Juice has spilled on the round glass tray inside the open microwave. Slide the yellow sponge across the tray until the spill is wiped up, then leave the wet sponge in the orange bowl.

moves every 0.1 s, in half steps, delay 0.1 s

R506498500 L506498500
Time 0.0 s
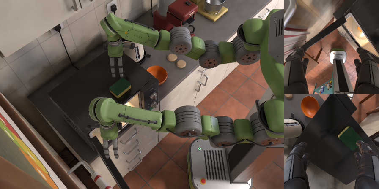C558 R462759454500600500500500400126t518426647i518574647m482574647r482426647e536721454 L461759356500600500500500600126t518574647i518426647m482426647r482574647e535721355

R507500499504496502500 L505494498
R509500493508488501500 L505486493501498503500
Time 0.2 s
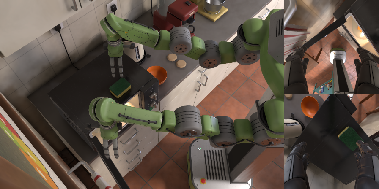C558 R462759454500600501501501400126t518426647i518574647m482574647r482426647e536721454 L461758356500600500500500600126t518574647i518426647m482426647r482574647e535720355

R513500486515474500500t500503501i500496502m500496502r500504502e501506477 L505470487504498506500
R516498478526460500500t500508503i500488504m500488504r500512504 L509452480504496510500
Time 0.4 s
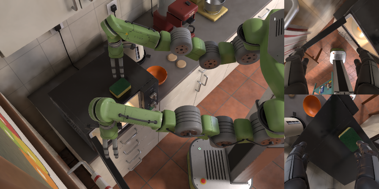C558 R463759453500600506509506401126t518427647i518573647m482573647r482427647e537722452 L461756355498600501499499600126t518574647i518426647m482426647r482574647e536719354

R520498474532450501500t500503501i500495502m500495502r500505502 L509440473505496513500
R523498471535446500500t500509502i500486503m500486503r500514503 L511434470507496514500
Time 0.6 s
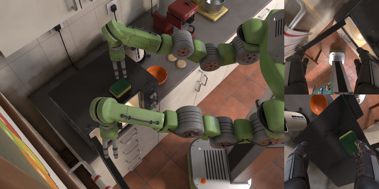C558 R463759452498599514522514403121t518431648i518568649m482568649r482432649e537722449 L461751353495600502498498600126t518574647i518426647m482426647r482574647e537718353

R523496471536444496500t500498499i500504499m500504499r500496499 L510432472507496514500
R521496470537444494500t500507502i500490502m500490502r500510502 L509432473505496513500
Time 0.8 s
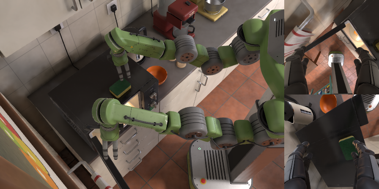C558 R465759449494597525540525412113t518434649i518563650m482563650r482437650e540724445 L462744350490599505497495600126t518574647i518426647m482426647r482574647e538715351

R521498472538446492500t500495497i500508496m500508496r500492496 L511434474505496515500
R520498474541446491500t500503500i500498500m500498500r500502500 L513432475506498516500
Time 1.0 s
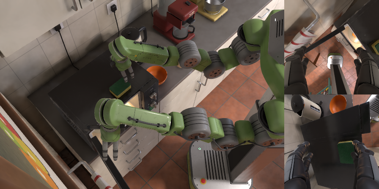C558 R467758446490593537558535426112t518435649i518562650m482562650r482438650e543727440 L462737347485599507496493600126t518574647i518426647m482426647r482574647e540712349

R520498474541448491500t500495497i500509496m500509496r500491496 L513432475506498516500
R518500473541450489500t500498499i500505498m500505498r500495498 L515432474506498516500
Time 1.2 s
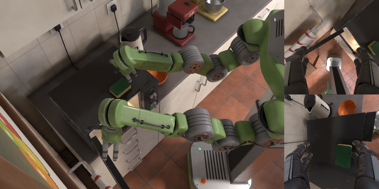C558 R468758443485587547572543445115t518434648i518565649m482565649r482435649e547731435 L463730344479597509496490599126t518574647i518426647m482426647r482574647e542710347

R517504475542452487500i500504498m500504498r500496498 L519434475506498516500
R515508476543452486500i500501499m500501499r500499499 L519434475505498515500
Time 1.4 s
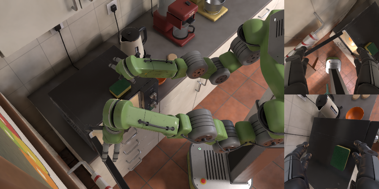C558 R470758440477578559583547471122t518431647i518569647m482569647r482431647e552737430 L464722340473595512495487599126t518574647i518426647m482426647r482574647e544706344

R512512477545452486500 L520434478505498515500
R510514476545454486500t500501500i500501500m500501500 L522434479506500516500
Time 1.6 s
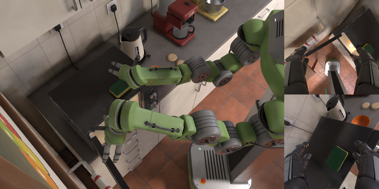C558 R471758438472571564588546488122t518431647i518569647m482569647r482431647e554739428 L465716338469594513496485599126t518574647i518426647m482426647r482574647e545705343

R510516476547454487500i500499500m500499500r500501500 L524434480508500516500
R507516477547456487500i500500499m500500499r500500499 L525436478509500515500
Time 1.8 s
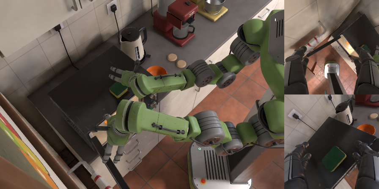C558 R471760435464562570590541510122t518431647i518569647m482569647r482431647e558744426 L467709336463592515497483598126t518574647i518426647m482426647r482574647e547702341

R508518475547456485500t500503501i500496501m500496501r500504501 L528436479509500515500
R506518474547456485500t500510502i500487503m500487503r500514503 L529436482509502515500
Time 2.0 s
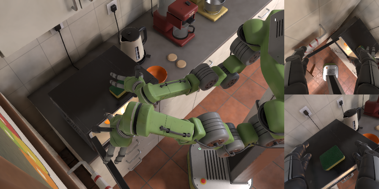C558 R471761433455552573589533532120t518432647i518568647m482568647r482432647e563750425 L469703333459589518498479598126t518574647i518426647m482426647r482574647e549700338

R506518476549458488500t500501500i500499500m500499500r500501500 L529438484509502515500
R506516476547460487500t500498499i500502499m500502499r500497499 L529442484510502513500
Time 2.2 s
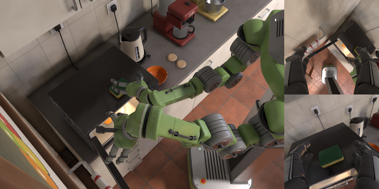C558 R472763429443539572582518555107t518438648i518561649m482561649r482440649e570757426 L472695331453585522500475597126t518574647i518426647m482426647r482574647e552697334

R506514481539468490500 L525452487509502510500
R504510486526478494500 L520466493506502507500
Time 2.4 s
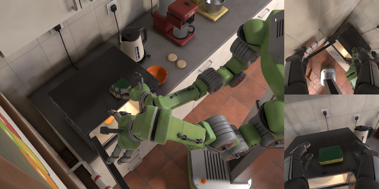C558 R472764427437533570576508564115t518434647i518565647m482565647r482435647e572759426 L474690329451583525501472596126t518574647i518426647m482426647r482574647e553696333

R502506494514488497500 L512482498
L506494502502500501500
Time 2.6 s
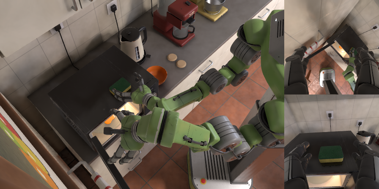C558 R472765425432528568571500570118t518433647i518567647m482567647r482433647e576762427 L476687328449582527503471596126t518574647i518426647m482426647r482574647e555694331

hold
R501500503500500500500
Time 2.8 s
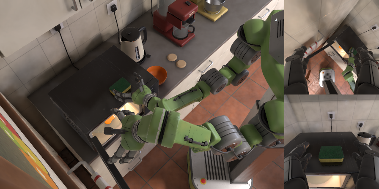C558 R472765425432527568571500571118t518433647i518567647m482567647r482433647e576762427 L476687328449582527502470595126t518574647i518426647m482426647r482574647e555694331

hold
L506498502
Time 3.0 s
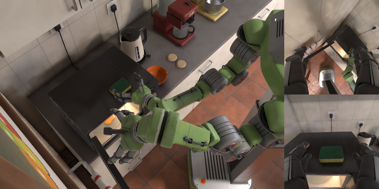C558 R471765425432527568571500571118t518433647i518567647m482567647r482433647e576762427 L476687328449582527502470595126t518574647i518426647m482426647r482574647e555694331

R506498502
R507496505 L509496504
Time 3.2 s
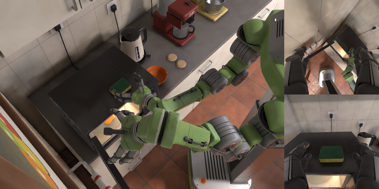C558 R472765425432527568571500571118t518433647i518567647m482567647r482433647e576762427 L476687328449582527502470595126t518574647i518426647m482426647r482574647e555694331

R507496505 L508496506
hold
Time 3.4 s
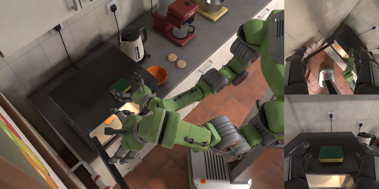C558 R472765425432527568571500571118t518433647i518567647m482567647r482433647e576762428 L476687328449582527502470595126t518574647i518426647m482426647r482574647e556694331

R505498504
Re485550489
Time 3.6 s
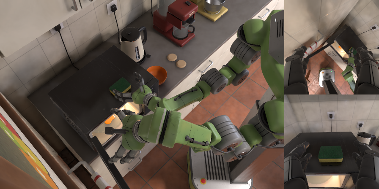C558 R472765425432527568571500571118t518433647i518567647m482567647r482433647e576762428 L477687329449582527502470595126t518574647i518426647m482426647r482574647e556694331

Re485550489
hold
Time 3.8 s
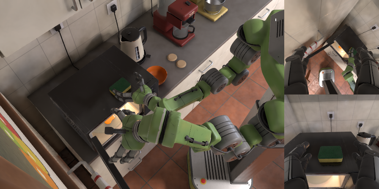C558 R472765426432527568571500571118t518433647i518567647m482567647r482433647e577762428 L476687329449582527502470595126t518574647i518426647m482426647r482574647e555694331

hold
R498504506
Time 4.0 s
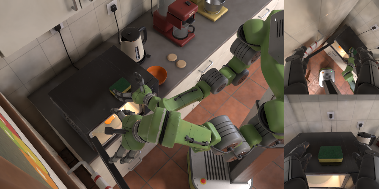C558 R472765426432527568571500571118t518433647i518567647m482567647r482433647e577762428 L476687328449582527502470595126t518574647i518426647m482426647r482574647e555693331

R493510512e489510500
R483522519
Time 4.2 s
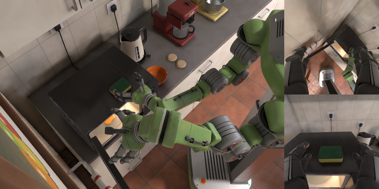C558 R472766426432527568571500570118t518433647i518567647m482567647r482433647e576762428 L477687328449582527502470595126t518574647i518426647m482426647r482574647e556693331

R477530523
R474534526
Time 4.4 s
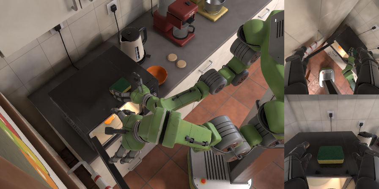C558 R469768428432527568571500570118t518433647i518567647m482567647r482433647e575764428 L477687328449582527502470595126t518574647i518426647m482426647r482574647e556694331

R474536526
R479534524
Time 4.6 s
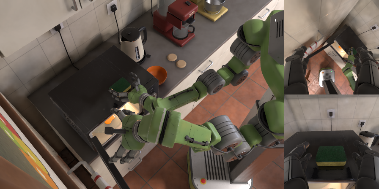C558 R466772430432527568571500570118t518433647i518567647m482567647r482433647e574765429 L476687329449582527502470595126t518574647i518426647m482426647r482574647e555693331

R485526520t500504500i500497500m500497500r500503500
R493518512t500506500i500495500m500495500r500505500
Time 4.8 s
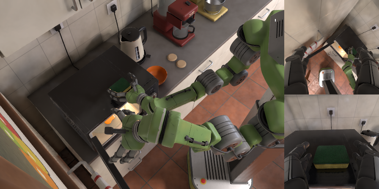C558 R464776433432527568571500570118t518433647i518567647m482567647r482433647e573767429 L476687329449582527502470595126t518574647i518426647m482426647r482574647e556693331

R497510507
R500504504i500496500m500496500r500505500
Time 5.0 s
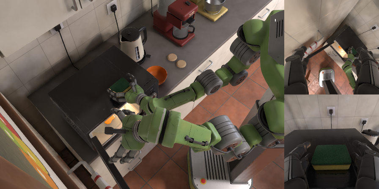C558 R463777433432527568571500570110t518438647i518563647m482563647r482437647e572768430 L476687329449582527502470595126t518574647i518426647m482426647r482574647e556693331

Rt500501500i500496500m500496500r500504500
Rt500501500
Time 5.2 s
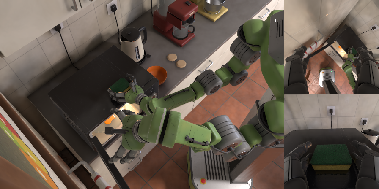C558 R463778434432527568571500570106t518439647i518561647m482561647r482439647e572768430 L476687328449582527502470595126t518574647i518426647m482426647r482574647e556693331

Rt500507500i500492500m500492500r500508500
Rt500510500i500488500m500488500r500512500
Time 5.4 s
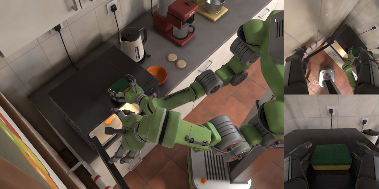C558 R463778434432527568571500570103t518440647i518559647m482559647r482441647e572768430 L476687328449582527502470595126t518574647i518426647m482426647r482574647e556693331

Rt500510500
Rt500507500i500495500m500495500r500505500
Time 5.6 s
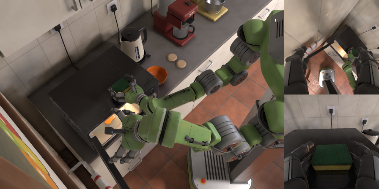C558 R463778434432527568571500571086t518448647i518550647m482552647r482448647e572768430 L476687329449582527502470595126t518574647i518426647m482426647r482574647e556693331

Rt500501500m500499500r500501500
Rt500502500i500487499m500485500r500515500
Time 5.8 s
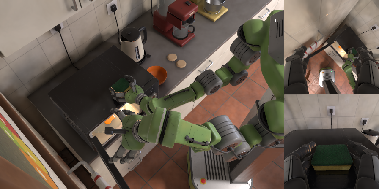C558 R463778434432527568571500571082t518451647i518549647m482552647r482448646e572768430 L476687329449582527502470595126t518574647i518426647m482426647r482574647e556693331

Rt500496500i500499500m500497500r500503500
Rt500502500m500496500r500504500
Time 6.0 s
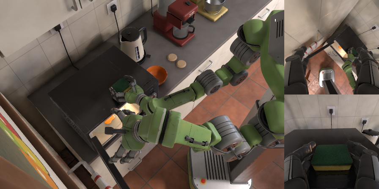C558 R463778434432527568571500571076t518451647i518542646m482548647r482452647e572768430 L476687328449582527502470595126t518574647i518426647m482426647r482574647e556693331

Rt500512499i500485498m500483499r500517499
Rt500502500i500503500m500498500r500502500
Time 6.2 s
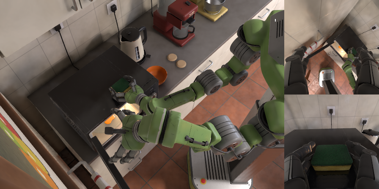C558 R463778434432527568571500571079t518450647i518545647m482550646r482450646e572768430 L476687328449582527502470595126t518574647i518426647m482426647r482574647e556693331

Rt500505500i500491500m500490500r500510500
Rt500495500i500511501m500502500r500498500
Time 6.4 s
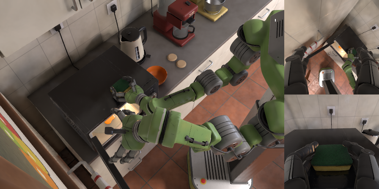C558 R463778434432527568571500571067t518456647i518539646m482547647r482453647e572768430 L476687328449582527502470595126t518574647i518426647m482426647r482574647e556693331

Ri500507500m500501500
Rr500499500
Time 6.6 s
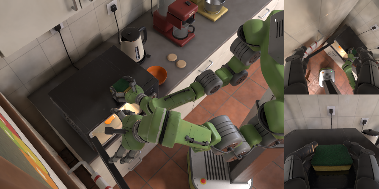C558 R463778434432527568571500571071t518455647i518542647m482548647r482452647e572768430 L476687328449582527502470595126t518574647i518426647m482426647r482574647e556693331

Rm500499500
Rm500497500r500502500
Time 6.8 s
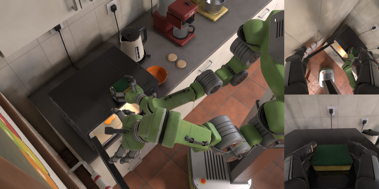C558 R463778434432527568571500571078t518453647i518547647m482551646r482450646e572768430 L476687328449582527502470595126t518574647i518426647m482426647r482574647e556693331

R504494502m500496500r500503500
R506486502r500504500
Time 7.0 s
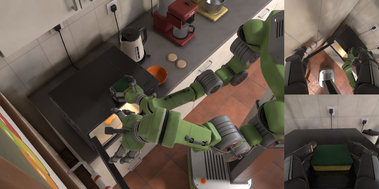C558 R463778434432527568571500571079t518453647i518547647m482551646r482450646e572768430 L476687328449582527502470595126t518574647i518426647m482426647r482574647e556693331

R508474492m500495500r500505500e494502493
R514460478
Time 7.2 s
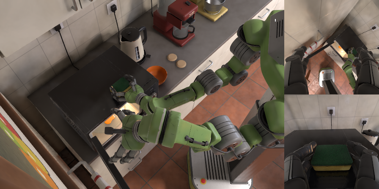C558 R463775433432527568571500571079t518453647i518547647m482550646r482450646e572768430 L476687329449582527502470595126t518574647i518426647m482426647r482574647e556693331

R520460452500496500500m500494501r500505501
R526470424500494500500r500506501
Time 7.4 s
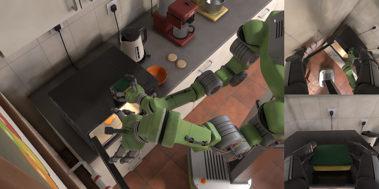C558 R464772430432527568571500571079t518453647i518547647m482550646r482450646e572768429 L476687329449582527502470595126t518574647i518426647m482426647r482574647e556694331

R529486406500492500500
R531490400500492500500m500494500r500506500
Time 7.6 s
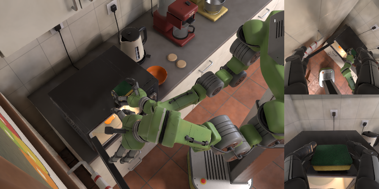C558 R467769418430527566568500573079t518453647i518547647m482549647r482451647e572765423 L476687329449582527502470595126t518574647i518426647m482426647r482574647e556693331

R530494402500492500500r500506500
R529494406500492500500
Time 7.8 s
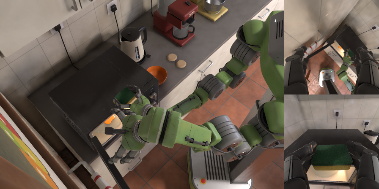C558 R470769407428527564566500575079t518453647i518547647m482548647r482452647e573764418 L476687328449582527502470595126t518574647i518426647m482426647r482574647e556693331

R524494423500494500500m500494500
R518496447498496499500
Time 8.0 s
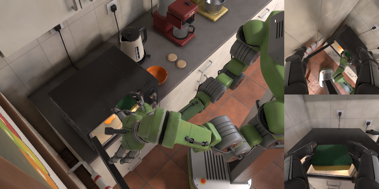C558 R472768400427527562565500576079t518453647i518547647m482548647r482452647e573763416 L476687328449582527502470595126t518574647i518426647m482426647r482574647e556693331

R512496472r500506500
R507498490500498500500
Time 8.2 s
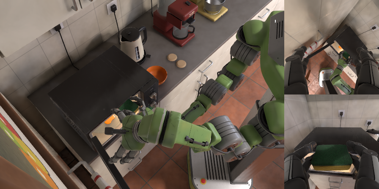C558 R474768395426528561564500577079t518453647i518547647m482548647r482452647e573762413 L476687328449582527502470595126t518574647i518426647m482426647r482574647e556693331

Re495536496
hold
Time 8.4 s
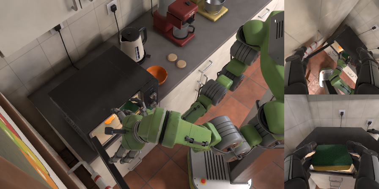C558 R474768394426527561563500577079t518453647i518547647m482548647r482452647e573762412 L476687329449582527502470595126t518574647i518426647m482426647r482574647e556693332

hold
R503498503
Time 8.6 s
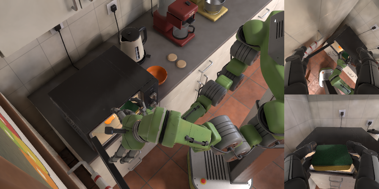C558 R474768394426527561563499577079t518453647i518547647m482548647r482452647e573763412 L476687329449582527502470595126t518574647i518426647m482426647r482574647e556693332

hold
hold
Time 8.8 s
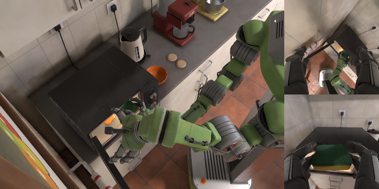C558 R474768394426527561563499577079t518453647i518547647m482548647r482452647e573763412 L476687329449582527502470595126t518574647i518426647m482426647r482574647e556693331

R503504503 L505504504
R503514503e498516499 L505514504e498516499
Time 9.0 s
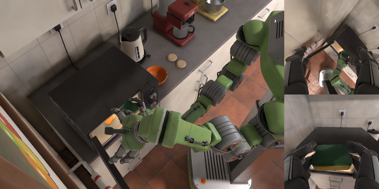C558 R474768394426527561563500577079t518453647i518547647m482548647r482452647e573763412 L476687328449582527502470595126t518574647i518426647m482426647r482574647e556693331

R503526503e498528499 L505526504e498528499
R503536503e498536499 L503538503e496538498
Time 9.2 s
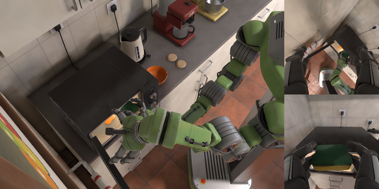C558 R474770394426527561563500577079t518453647i518547647m482548647r482452647e573764412 L477689329449582527502470595126t518574647i518426647m482426647r482574647e556695332

R501544503m500495499e498542499 L503544503e496548498
R501550503e498548499 L504550502e496554498
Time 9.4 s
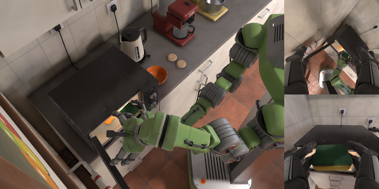C558 R474774394426527561563500577079t518453647i518547647m482548647r482452647e573768412 L476693329449582527502470595126t518574647i518426647m482426647r482574647e556699332

R503552503e498550499 L504552502e496554498
R504548502m500495500e498548499 L505550504e496552498
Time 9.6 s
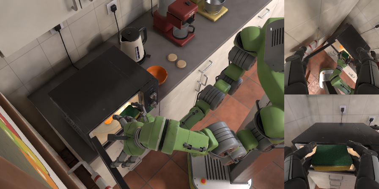C558 R474780394426527561563500577079t518453647i518547647m482547646r482452647e573773412 L476699328449582527502470595126t518574647i518426647m482426647r482574647e556704332

R504544502e498546499 L505544504e496548498
R503542503e498544499 L505540504e496544498
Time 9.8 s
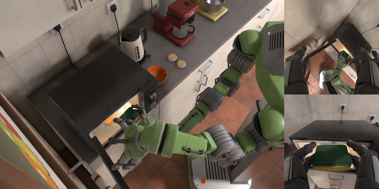C558 R474785394426527561563499577079t518453647i518547647m482547646r482452647e573778412 L476704329449582527502470595126t518574647i518426647m482426647r482574647e556710332

R503538503e498542499 L505538504e496542498
R503540503e498540499 L505540504e496544498
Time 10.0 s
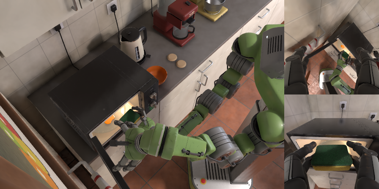C558 R474790394426527561563500577079t518453647i518547647m482547646r482452647e573783412 L477709329449582527502470595126t518574647i518426647m482426647r482574647e556714332

R504538502m500496501r500506499e498540499 L504540502e496542498
R504540502e498542499 L504542502e496544498
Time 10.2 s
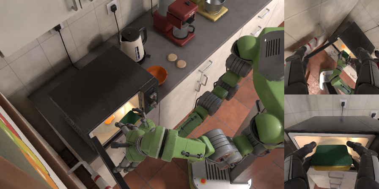C558 R474794394426527561563500577079t518453647i518547647m482547646r482452647e573787412 L477713329449582527502470595126t518574647i518426647m482426647r482574647e556719332

R501540503e498542499 L503542503e496544498
R501540503e498542499 L503540503e496542498
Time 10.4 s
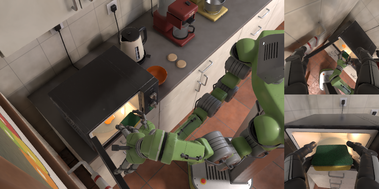C558 R474800394426527561563500577079t518453647i518547647m482548647r482454646e573794412 L477719328449582527502470595126t518574647i518426647m482426647r482574647e556726332

R503538503r500504500e498540499 L503538503e496540498
R504538502m500494500e498540499 L505538504e496542498
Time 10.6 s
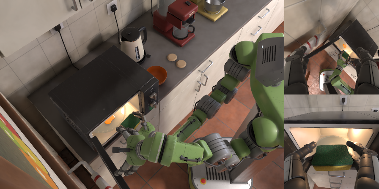C558 R474803394426527561563500577079t518453647i518547647m482548647r482454646e573796412 L476722329449582527502470595126t518574647i518426647m482426647r482574647e556728332

R504538502r500503501e498540499 L505538504e496542498
R503538503e498540499 L504538502e496542498
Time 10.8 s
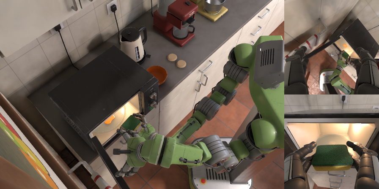C558 R474807394426527561563500577079t518453647i518547647m482548647r482454646e573800412 L477726329449582527502470595126t518574647i518426647m482426647r482574647e556732332

R503538503e498538499 L504538502e496540498
R501538503e498538499 L504536502e496540498
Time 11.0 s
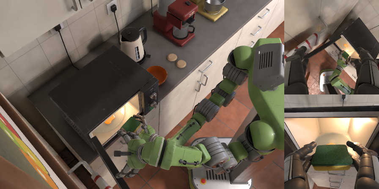C558 R474811394426527561563500577079t518453647i518547647m482548647r482452647e573804412 L477730328449582527502470595126t518574647i518426647m482426647r482574647e556736332

R501536503e498536499 L503536503e496540498
R503532503e498534499 L503532503e496534498
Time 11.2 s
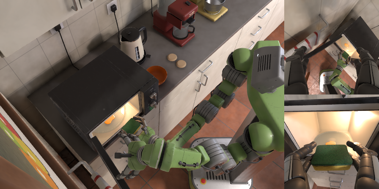C558 R474815394426527561563500577079t518453647i518547647m482548647r482452647e573808412 L477734328449582527502470595126t518574647i518426647m482426647r482574647e556740331

R504522502e497530497 L505524504e499526497
R504512502e497520497 L505510504e499516497
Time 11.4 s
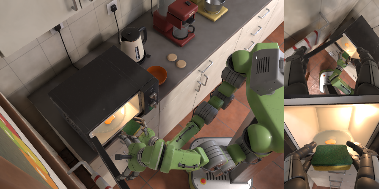C558 R474819394426527561563499577079t518453647i518547647m482548647r482452647e573812412 L476738328449582527502470595126t518574647i518426647m482426647r482574647e556744331

Re498506499 Le496506498
Rr500505500e496500498 Le499502497
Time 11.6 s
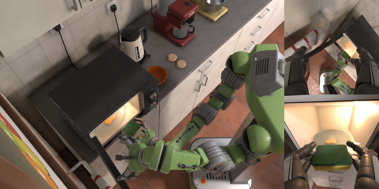C558 R474820394426527561563499577079t518453647i518547647m482548647r482452647e573815412 L477739329449582527502470595126t518574647i518426647m482426647r482574647e556745332

hold
hold
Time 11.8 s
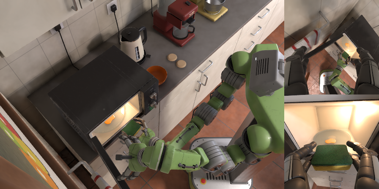C558 R474820394426527561563499577079t518453647i518547647m482548647r482452647e573815412 L477738329449582527502470595126t518574647i518426647m482426647r482574647e556745332

R498500504
R483506515r500506500e488510502
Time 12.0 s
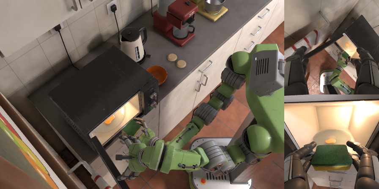C558 R474820394426527561563500577079t518453647i518547647m482548647r482452647e573815412 L477739329449582527502470595126t518574647i518426647m482426647r482574647e556745332

R464514528
R440522544
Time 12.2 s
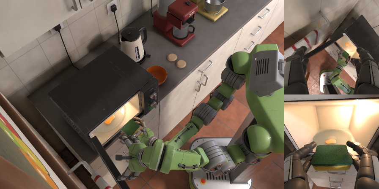C558 R471821396426527561563499577079t518453647i518547647m482548647r482452647e572815412 L477739329449582527502470595126t518574647i518426647m482426647r482574647e556745332

R423526554m500494500
R420526562
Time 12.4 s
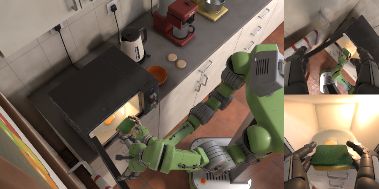C558 R462824402426527562564499577079t518453647i518547647m482548647r482453647e566817414 L477738329449582527502470595126t518574647i518426647m482426647r482574647e556745332

R424522561
R431514560
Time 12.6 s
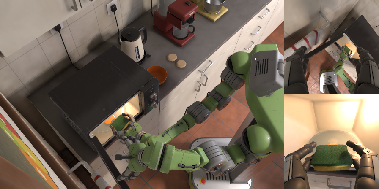C558 R456826407426528562564499577079t518453647i518547647m482547647r482453647e564817415 L476739329449582527502470595126t518574647i518426647m482426647r482574647e556745332

R439508557
R452504547m500495500
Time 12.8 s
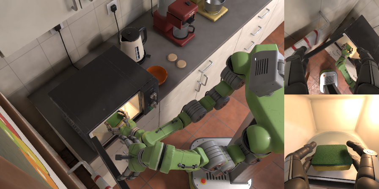C558 R448828413426527562564499577079t518453647i518547647m482547647r482453647e560817417 L476739329449582527502470595126t518574647i518426647m482426647r482574647e556745332

R466506535
R480516522
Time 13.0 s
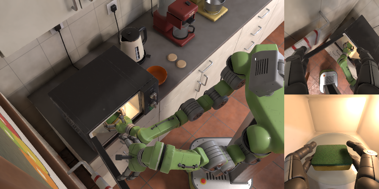C558 R443828417426527562564499577079t518453647i518547647m482547647r482453647e556816419 L476739329449582527502470595126t518574647i518426647m482426647r482574647e556745332

R491526511
R504520500r500505500
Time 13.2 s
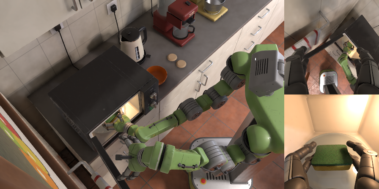C558 R441831419426528561564499577079t518453647i518547647m482547647r482453647e555816420 L476739329449582527502470595126t518574647i518426647m482426647r482574647e556745332

R512506488
R516498472
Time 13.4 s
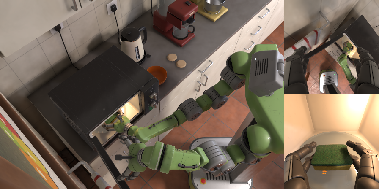C558 R442832418426527561563500577079t518453647i518547647m482547647r482453647e555818420 L476739329449582527502470595126t518574647i518426647m482426647r482574647e556745332

R511498463
R488498471
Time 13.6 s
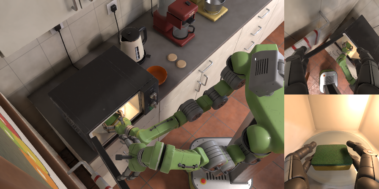C558 R443832414426527561563500577079t518453647i518547647m482547647r482453647e555817417 L477738329449582527502470595126t518574647i518426647m482426647r482574647e556745332

R464500492
R455498520
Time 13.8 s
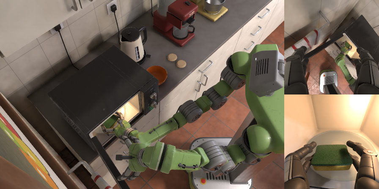C558 R441832412426527561564499577079t518453647i518547647m482547647r482453647e554815416 L477738328449582527502470595126t518574647i518426647m482426647r482574647e556745332

R460498539
R476498553m500496500
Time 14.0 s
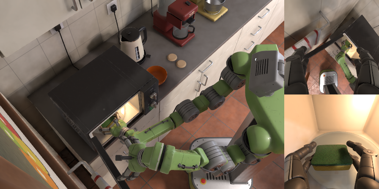C558 R436832415426527562564499577079t518453647i518547647m482547647r482453647e550812415 L476739328449582527502470595126t518574647i518426647m482426647r482574647e556745332

R496498557
R519498553
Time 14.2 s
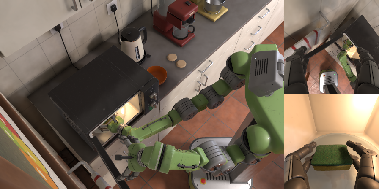C558 R433832420426527561564499577079t518453647i518547647m482547647r482453647e548812418 L476739329449582527502470595126t518574647i518426647m482426647r482574647e556745332

R538498544
R550498530
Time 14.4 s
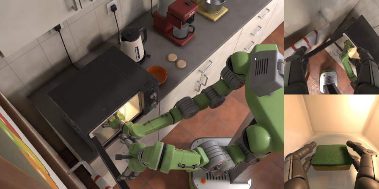C558 R436832425426528561563500577079t518453647i518547647m482547647r482453647e550816421 L477739329449582527502470595126t518574647i518426647m482426647r482574647e556745332

R554498512
R551498487
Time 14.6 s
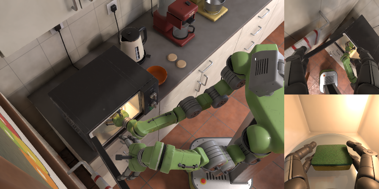C558 R441832428425528561563500578079t518453647i518547647m482547647r482453647e555820424 L477739329449582527502470595126t518574647i518426647m482426647r482574647e556745332

R549498466
R547494455
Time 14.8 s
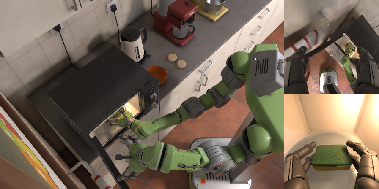C558 R446832425425528561563500578079t518453647i518547647m482547647r482453647e559822425 L477738329449582527502470595126t518574647i518426647m482426647r482574647e556745332

R547486455 L504500502
R553474453
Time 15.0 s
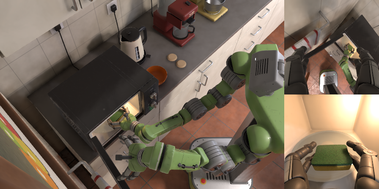C558 R451832420425527561563500578079t518453647i518547647m482547647r482453647e562823423 L476739329449582527502470595126t518574647i518426647m482426647r482574647e556745332

R559466447498500499500
R567452439493500495500
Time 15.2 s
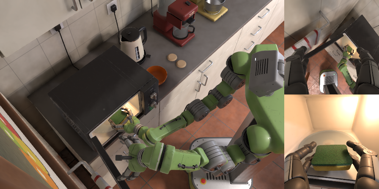C558 R456829415425527561563500578079t518453647i518547647m482547647r482453647e565823422 L477739328449582527502470595126t518574647i518426647m482426647r482574647e556745332

R570444436491500490500
R570436436489502485500
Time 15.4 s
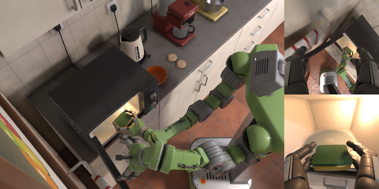C558 R463824408426531560563500578079t518453647i518547647m482547647r482453647e568821419 L477739329449582527502470595126t518574647i518426647m482426647r482574647e556745332

R566440441487502484500
R549450456488502486500
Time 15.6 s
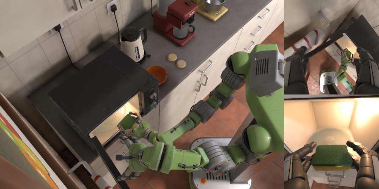C558 R470817401428537559563500578079t518453647i518547647m482547647r482453647e570816416 L477739329449582527502470595126t518574647i518426647m482426647r482574647e556745332

R533468473493500491500
R518482488
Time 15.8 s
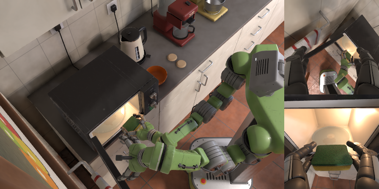C558 R475813397430542557563500577079t518453647i518547647m482547647r482453647e571811413 L477739328449582527502470595126t518574647i518426647m482426647r482574647e556745332

Re485532483
Re485534485
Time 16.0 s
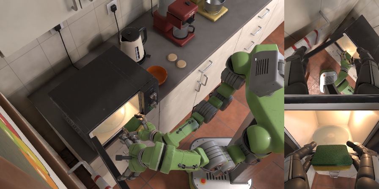C558 R476812396430543557563500578079t518453647i518547647m482547647r482453647e572809412 L477739329449582527502470595126t518574647i518426647m482426647r482574647e556745332

hold
Re484536487
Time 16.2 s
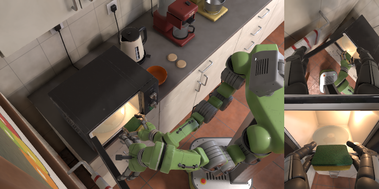C558 R476812396430543557563500578079t518453647i518547647m482547647r482453647e572809412 L477739329449582527502470595126t518574647i518426647m482426647r482574647e556745332

Re484536487
R501500503498500499500
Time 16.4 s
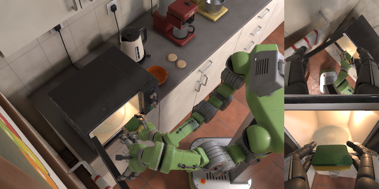C558 R476812396430543557563500578079t518453647i518547647m482547647r482453647e572809412 L477739328449582527502470595126t518574647i518426647m482426647r482574647e556745332

hold
R501498503
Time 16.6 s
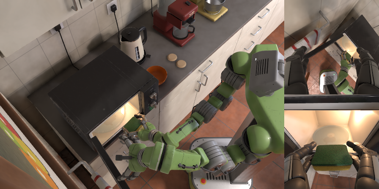C558 R476812396430544557563500578079t518453647i518547647m482547647r482453647e571809412 L477739328449582527502470595126t518574647i518426647m482426647r482574647e556745332

R501498503
hold
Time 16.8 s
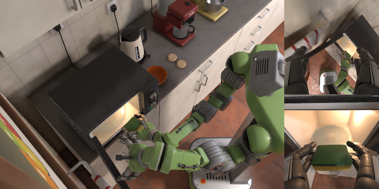C558 R476812396430544557563500578079t518453647i518547647m482547647r482453647e571809412 L477739329449582527502470595126t518574647i518426647m482426647r482574647e556745332

hold
hold
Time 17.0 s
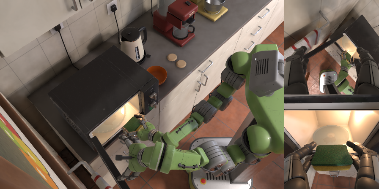C558 R476812396430544557563500578079t518453647i518547647m482547647r482453647e571809412 L477739329449582527502470595126t518574647i518426647m482426647r482574647e556745332

R507482505e497498497
R513460510e497496497
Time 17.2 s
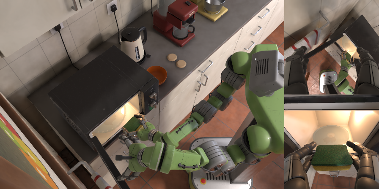C558 R476812396430544557563500578079t518453647i518547647m482547647r482453647e571809412 L477739329449582527502470595126t518574647i518426647m482426647r482574647e556745332

R522424516499498502500e502480501
R531396524501498503500e507464505
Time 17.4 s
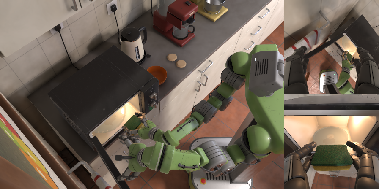C558 R477807397430544557563500578079t518453647i518547647m482547647r482453647e571809412 L477739329449582527502470595126t518574647i518426647m482426647r482574647e556745332

R535378536501498503500e509456510
R536380548499496502500m500496500r500504500e502464510
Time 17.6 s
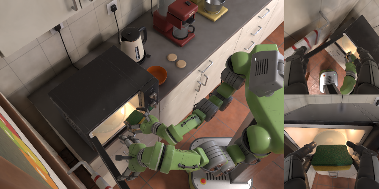C558 R480795399429543556562500578079t518453647i518547647m482547647r482453647e572806413 L477739329449582527502470595126t518574647i518426647m482426647r482574647e556745332

R536386563e501470513
R535396578e494482515
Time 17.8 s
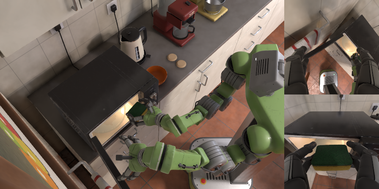C558 R484783404428543554561501580079t518453647i518547647m482547647r482453647e573802414 L477739328449582527502470595126t518574647i518426647m482426647r482574647e556745332

R534412595
R534428610498502499500
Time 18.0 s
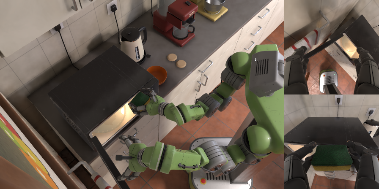C558 R487772413428543554560501580079t518453647i518547647m482548647r482452647e573799416 L477739329449582527502470595126t518574647i518426647m482426647r482574647e556745332

R536448621499504497500
R535464628499506497500
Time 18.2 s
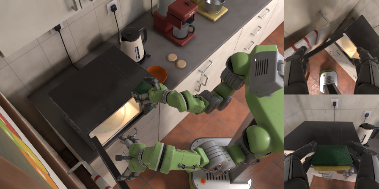C558 R491765428428544554561501579079t518453647i518547647m482548647r482452647e574798423 L477739329449582527502470595126t518574647i518426647m482426647r482574647e556745332

R535480628497506497500
R534494630497506497500
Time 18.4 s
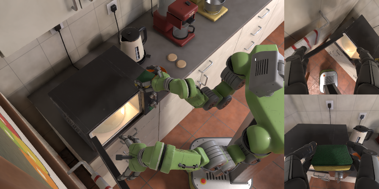C558 R494762438429545555562502578079t518453647i518547647m482548647r482452647e573799425 L477739329449582527502470595126t518574647i518426647m482426647r482574647e556745332

R534508630497508497500
R534520630496510494500r500505501
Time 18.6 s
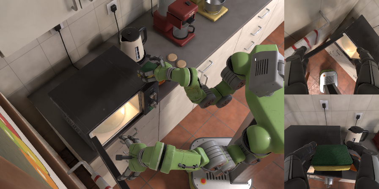C558 R497762451431546556563502577079t518453647i518547647m482548647r482452647e571802430 L477739329449582527502470595126t518574647i518426647m482426647r482574647e556745331

R532536624494508493500
R528550618493508491500
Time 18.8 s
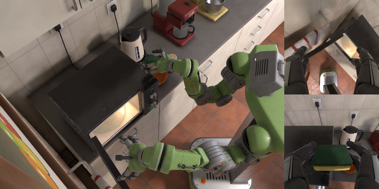C558 R501765465433548557566502575079t518453647i518547647m482548647r482452647e569805436 L477739328449582527502470595126t518574647i518426647m482426647r482574647e556745331

R522568607492506488500r500505500
R517584594489506485500
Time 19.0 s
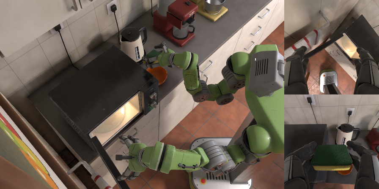C558 R504773479437553557567501574079t518453647i518547647m482548647r482452647e568812447 L477739329449582527502470595126t518574647i518426647m482426647r482574647e556745331

R509602576486502481500
R502616557481500477500
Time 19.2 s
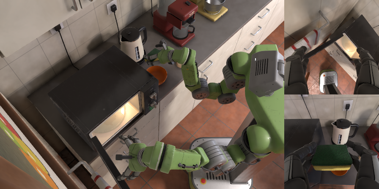C558 R505781486440558555568501573079t518453647i518547647m482548647r482453647e569815451 L477739329449582527502470595126t518574647i518426647m482426647r482574647e556745331

R500624541479498474500
R498626530478498471500
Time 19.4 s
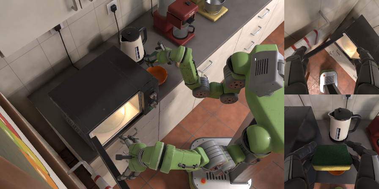C558 R505797492446569549567500574079t518453647i518547647m482548647r482453647e573822458 L477739329449582527502470595126t518574647i518426647m482426647r482574647e556745331

R501624524476496470500r500505499
R503616519477496473500
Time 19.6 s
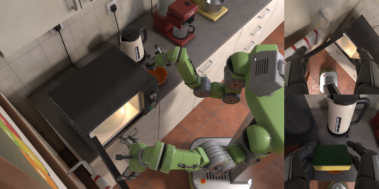C558 R505807494452576544567499574079t518453647i518547647m482548647r482453647e575824459 L477739329449582527502470595126t518574647i518426647m482426647r482574647e556745331

R503588514480498481500
R503558508486498487500r500504500
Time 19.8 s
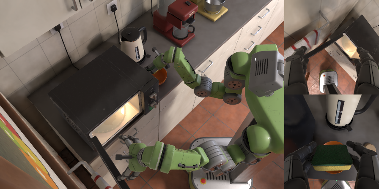C558 R505819495459583537566499575079t518453647i518547647m482548647r482453646e577827461 L477739329449582527502470595126t518574647i518426647m482426647r482574647e556745331

R503524503492498492500
hold
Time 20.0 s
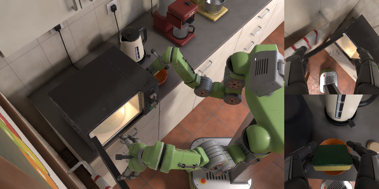C558 R505825496462587533565500576079t518453647i518547647m482548647r482453646e578828463 L477739329449582527502470595126t518574647i518426647m482426647r482574647e556745331

hold
R502498501
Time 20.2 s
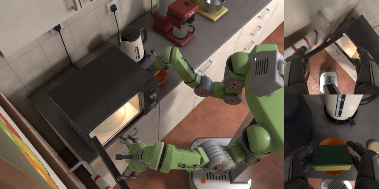C558 R505824496462587532565500576079t518453647i518547647m482548647r482453646e578828463 L477739329449582527502470595126t518574647i518426647m482426647r482574647e556745331

Rr500504500
R502500501
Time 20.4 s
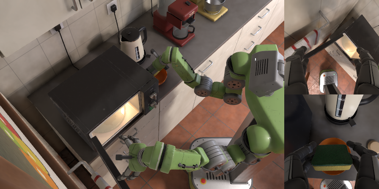C558 R505824496462587532565500576079t518453647i518547647m482548647r482453646e578828463 L477739329449582527502470595126t518574647i518426647m482426647r482574647e556745331

R502506501
R504514502
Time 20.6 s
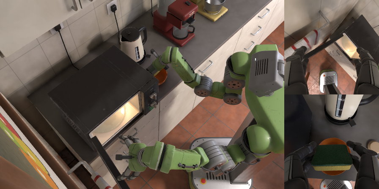C558 R505825496462587533565500576079t518453647i518547647m482548647r482453646e578828463 L477739329449582527502470595126t518574647i518426647m482426647r482574647e556745331

R506526502m500495500
R506536502
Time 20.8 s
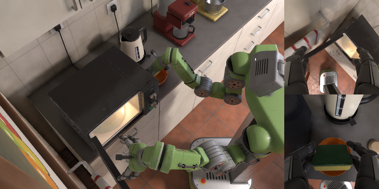C558 R505827496462587533565500576079t518453647i518547647m482548647r482453646e578830463 L477739329449582527502470595126t518574647i518426647m482426647r482574647e556745331

R505542504e517528496
R506542502t500497500i500503500m500498501r500501501e519524495 Le494502498
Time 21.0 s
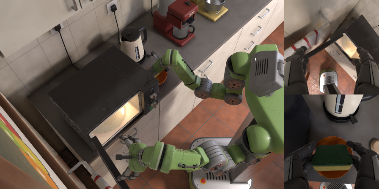C558 R506831496462587533565500576079t518453647i518547647m482548647r482453646e579833463 L477739329449582527502470595126t518574647i518426647m482426647r482574647e556745331

R506532502t500492500i500509500m500505501r500494501
R504520502t500490500i500510500m500508501r500491501
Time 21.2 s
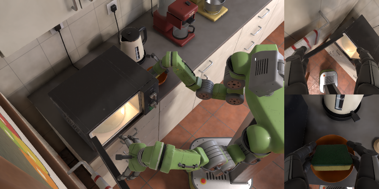C558 R506835496462587532565500576081t518451647i518548647m482549647r482451647e581835462 L477739329449582527502470595126t518574647i518426647m482426647r482574647e556745331

R503508503t500493500m500508500r500492500
Rm500506500r500494500
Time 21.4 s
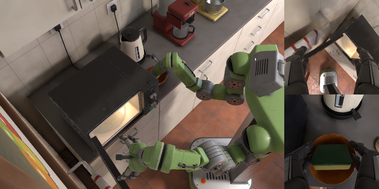C558 R506837496462587533565500576095t518444647i518555647m482554648r482445647e582837462 L477739329449582527502470595126t518574647i518426647m482426647r482574647e556745331

Rm500503499r500498499
Rm500504499r500498499
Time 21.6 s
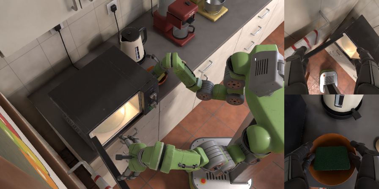C558 R506837497462587533565500576098t518443647i518557647m482555648r482444648e582838462 L477739329449582527502470595126t518574647i518426647m482426647r482574647e556745331

Rr500497499
Rm500504499
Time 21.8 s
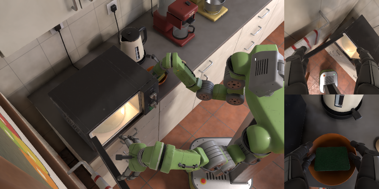C558 R506837497462587533565500576099t518443647i518557647m482556647r482444647e582838462 L477739329449582527502470595126t518574647i518426647m482426647r482574647e556745331

Rm500504499r500496499
hold
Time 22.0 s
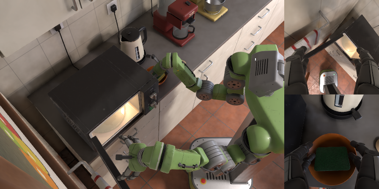C558 R506837497462587533565500576099t518443647i518557647m482556647r482444647e582838462 L477739329449582527502470595126t518574647i518426647m482426647r482574647e556745331

R503498499m500505499
R503492499r500495499
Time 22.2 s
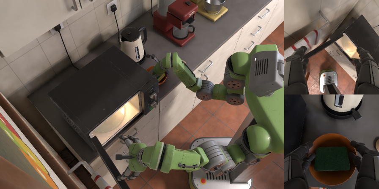C558 R506837497462587533565500576099t518443647i518557647m482556647r482444647e582838462 L477739329449582527502470595126t518574647i518426647m482426647r482574647e556745331

R503482499t500499500i500501500m500506499r500494499
R503466499
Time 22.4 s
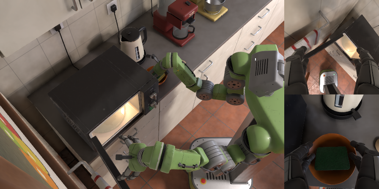C558 R506835496462587532565500576099t518443647i518557647m482558647r482442646e582836462 L477739329449582527502470595126t518574647i518426647m482426647r482574647e556745331

R505454498501500503500t500497500i500502500m500506499r500494499
R508442497506500507500t500496500i500504500m500503500r500497500
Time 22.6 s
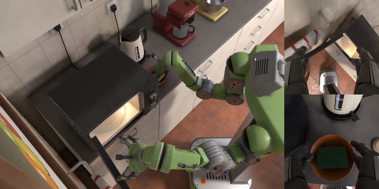C558 R506832496462587533565500576100t518442647i518558647m482561646r482439646e581835462 L477739329449582527502470595126t518574647i518426647m482426647r482574647e556745331

R509434495512500514500t500498500i500503500m500500501r500500501
R509430493516500520500t500493500i500507500m500504501r500496501
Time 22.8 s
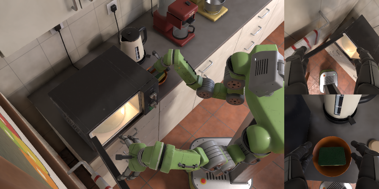C558 R507826496459585535565500576105t518439647i518560647m482563646r482437646e581832462 L477739329449582527502470595126t518574647i518426647m482426647r482574647e556745331

R511432494519500523500t500498500i500502500m500500501r500500501
R509448495516500518500t500493500i500507500m500505500r500495500
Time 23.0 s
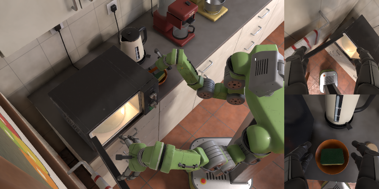C558 R508817495451577541565500576113t518435647i518564647m482565647r482435647e582831460 L477739329449582527502470595126t518574647i518426647m482426647r482574647e556745331

R505466498512502512500r500496500
R503484499
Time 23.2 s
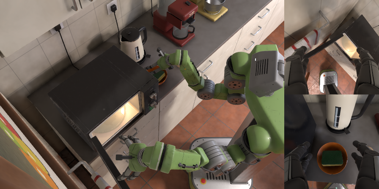C558 R508813495449574544565500576116t518434647i518566647m482566647r482434647e582832460 L477739329449582527502470595126t518574647i518426647m482426647r482574647e556745331

R502494501501500503500
hold
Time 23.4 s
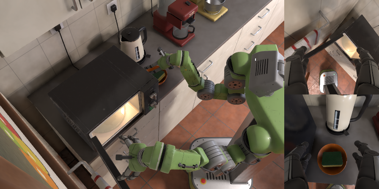C558 R508812495448572546566500575122t518431647i518569647m482568647r482431647e582832459 L477739329449582527502470595126t518574647i518426647m482426647r482574647e556745331

hold
R504498502
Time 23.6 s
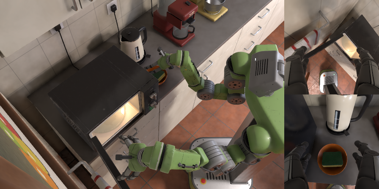C558 R508812495447572545565500576122t518431647i518569647m482568647r482431647e582832459 L477739329449582527502470595126t518574647i518426647m482426647r482574647e556745331

hold
hold
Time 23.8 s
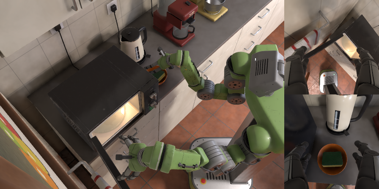C558 R508812495447572545565500576122t518431647i518569647m482568647r482431647e582832459 L477739329449582527502470595126t518574647i518426647m482426647r482574647e556745331

hold
hold
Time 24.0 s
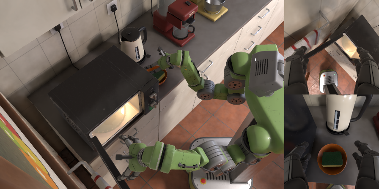C558 R508812495447572545565500576122t518431647i518569647m482568647r482431647e582832459 L477739329449582527502470595126t518574647i518426647m482426647r482574647e556745331

hold
hold
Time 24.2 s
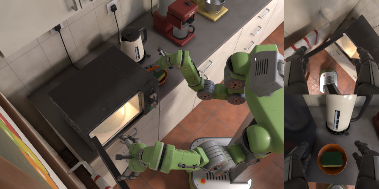C558 R508812495447572545565500576122t518431647i518569647m482568647r482431647e582832459 L477739329449582527502470595126t518574647i518426647m482426647r482574647e556745331

hold
hold
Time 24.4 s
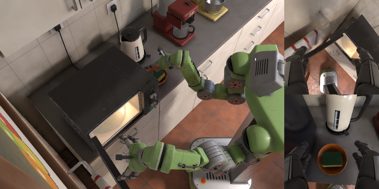C558 R508812495447572545565500576122t518431647i518569647m482568647r482431647e582832459 L477739329449582527502470595126t518574647i518426647m482426647r482574647e556745331

hold
hold
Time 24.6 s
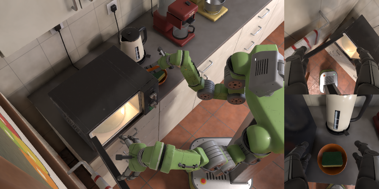C558 R508812495447572545565500576122t518431647i518569647m482568647r482431647e582832459 L477739329449582527502470595126t518574647i518426647m482426647r482574647e556745331

hold
hold
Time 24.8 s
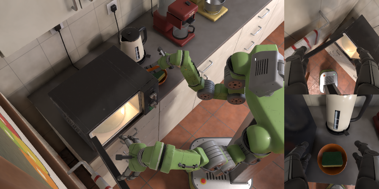C558 R508812495447572545565500576122t518431647i518569647m482568647r482431647e582832459 L477739329449582527502470595126t518574647i518426647m482426647r482574647e556745331

done
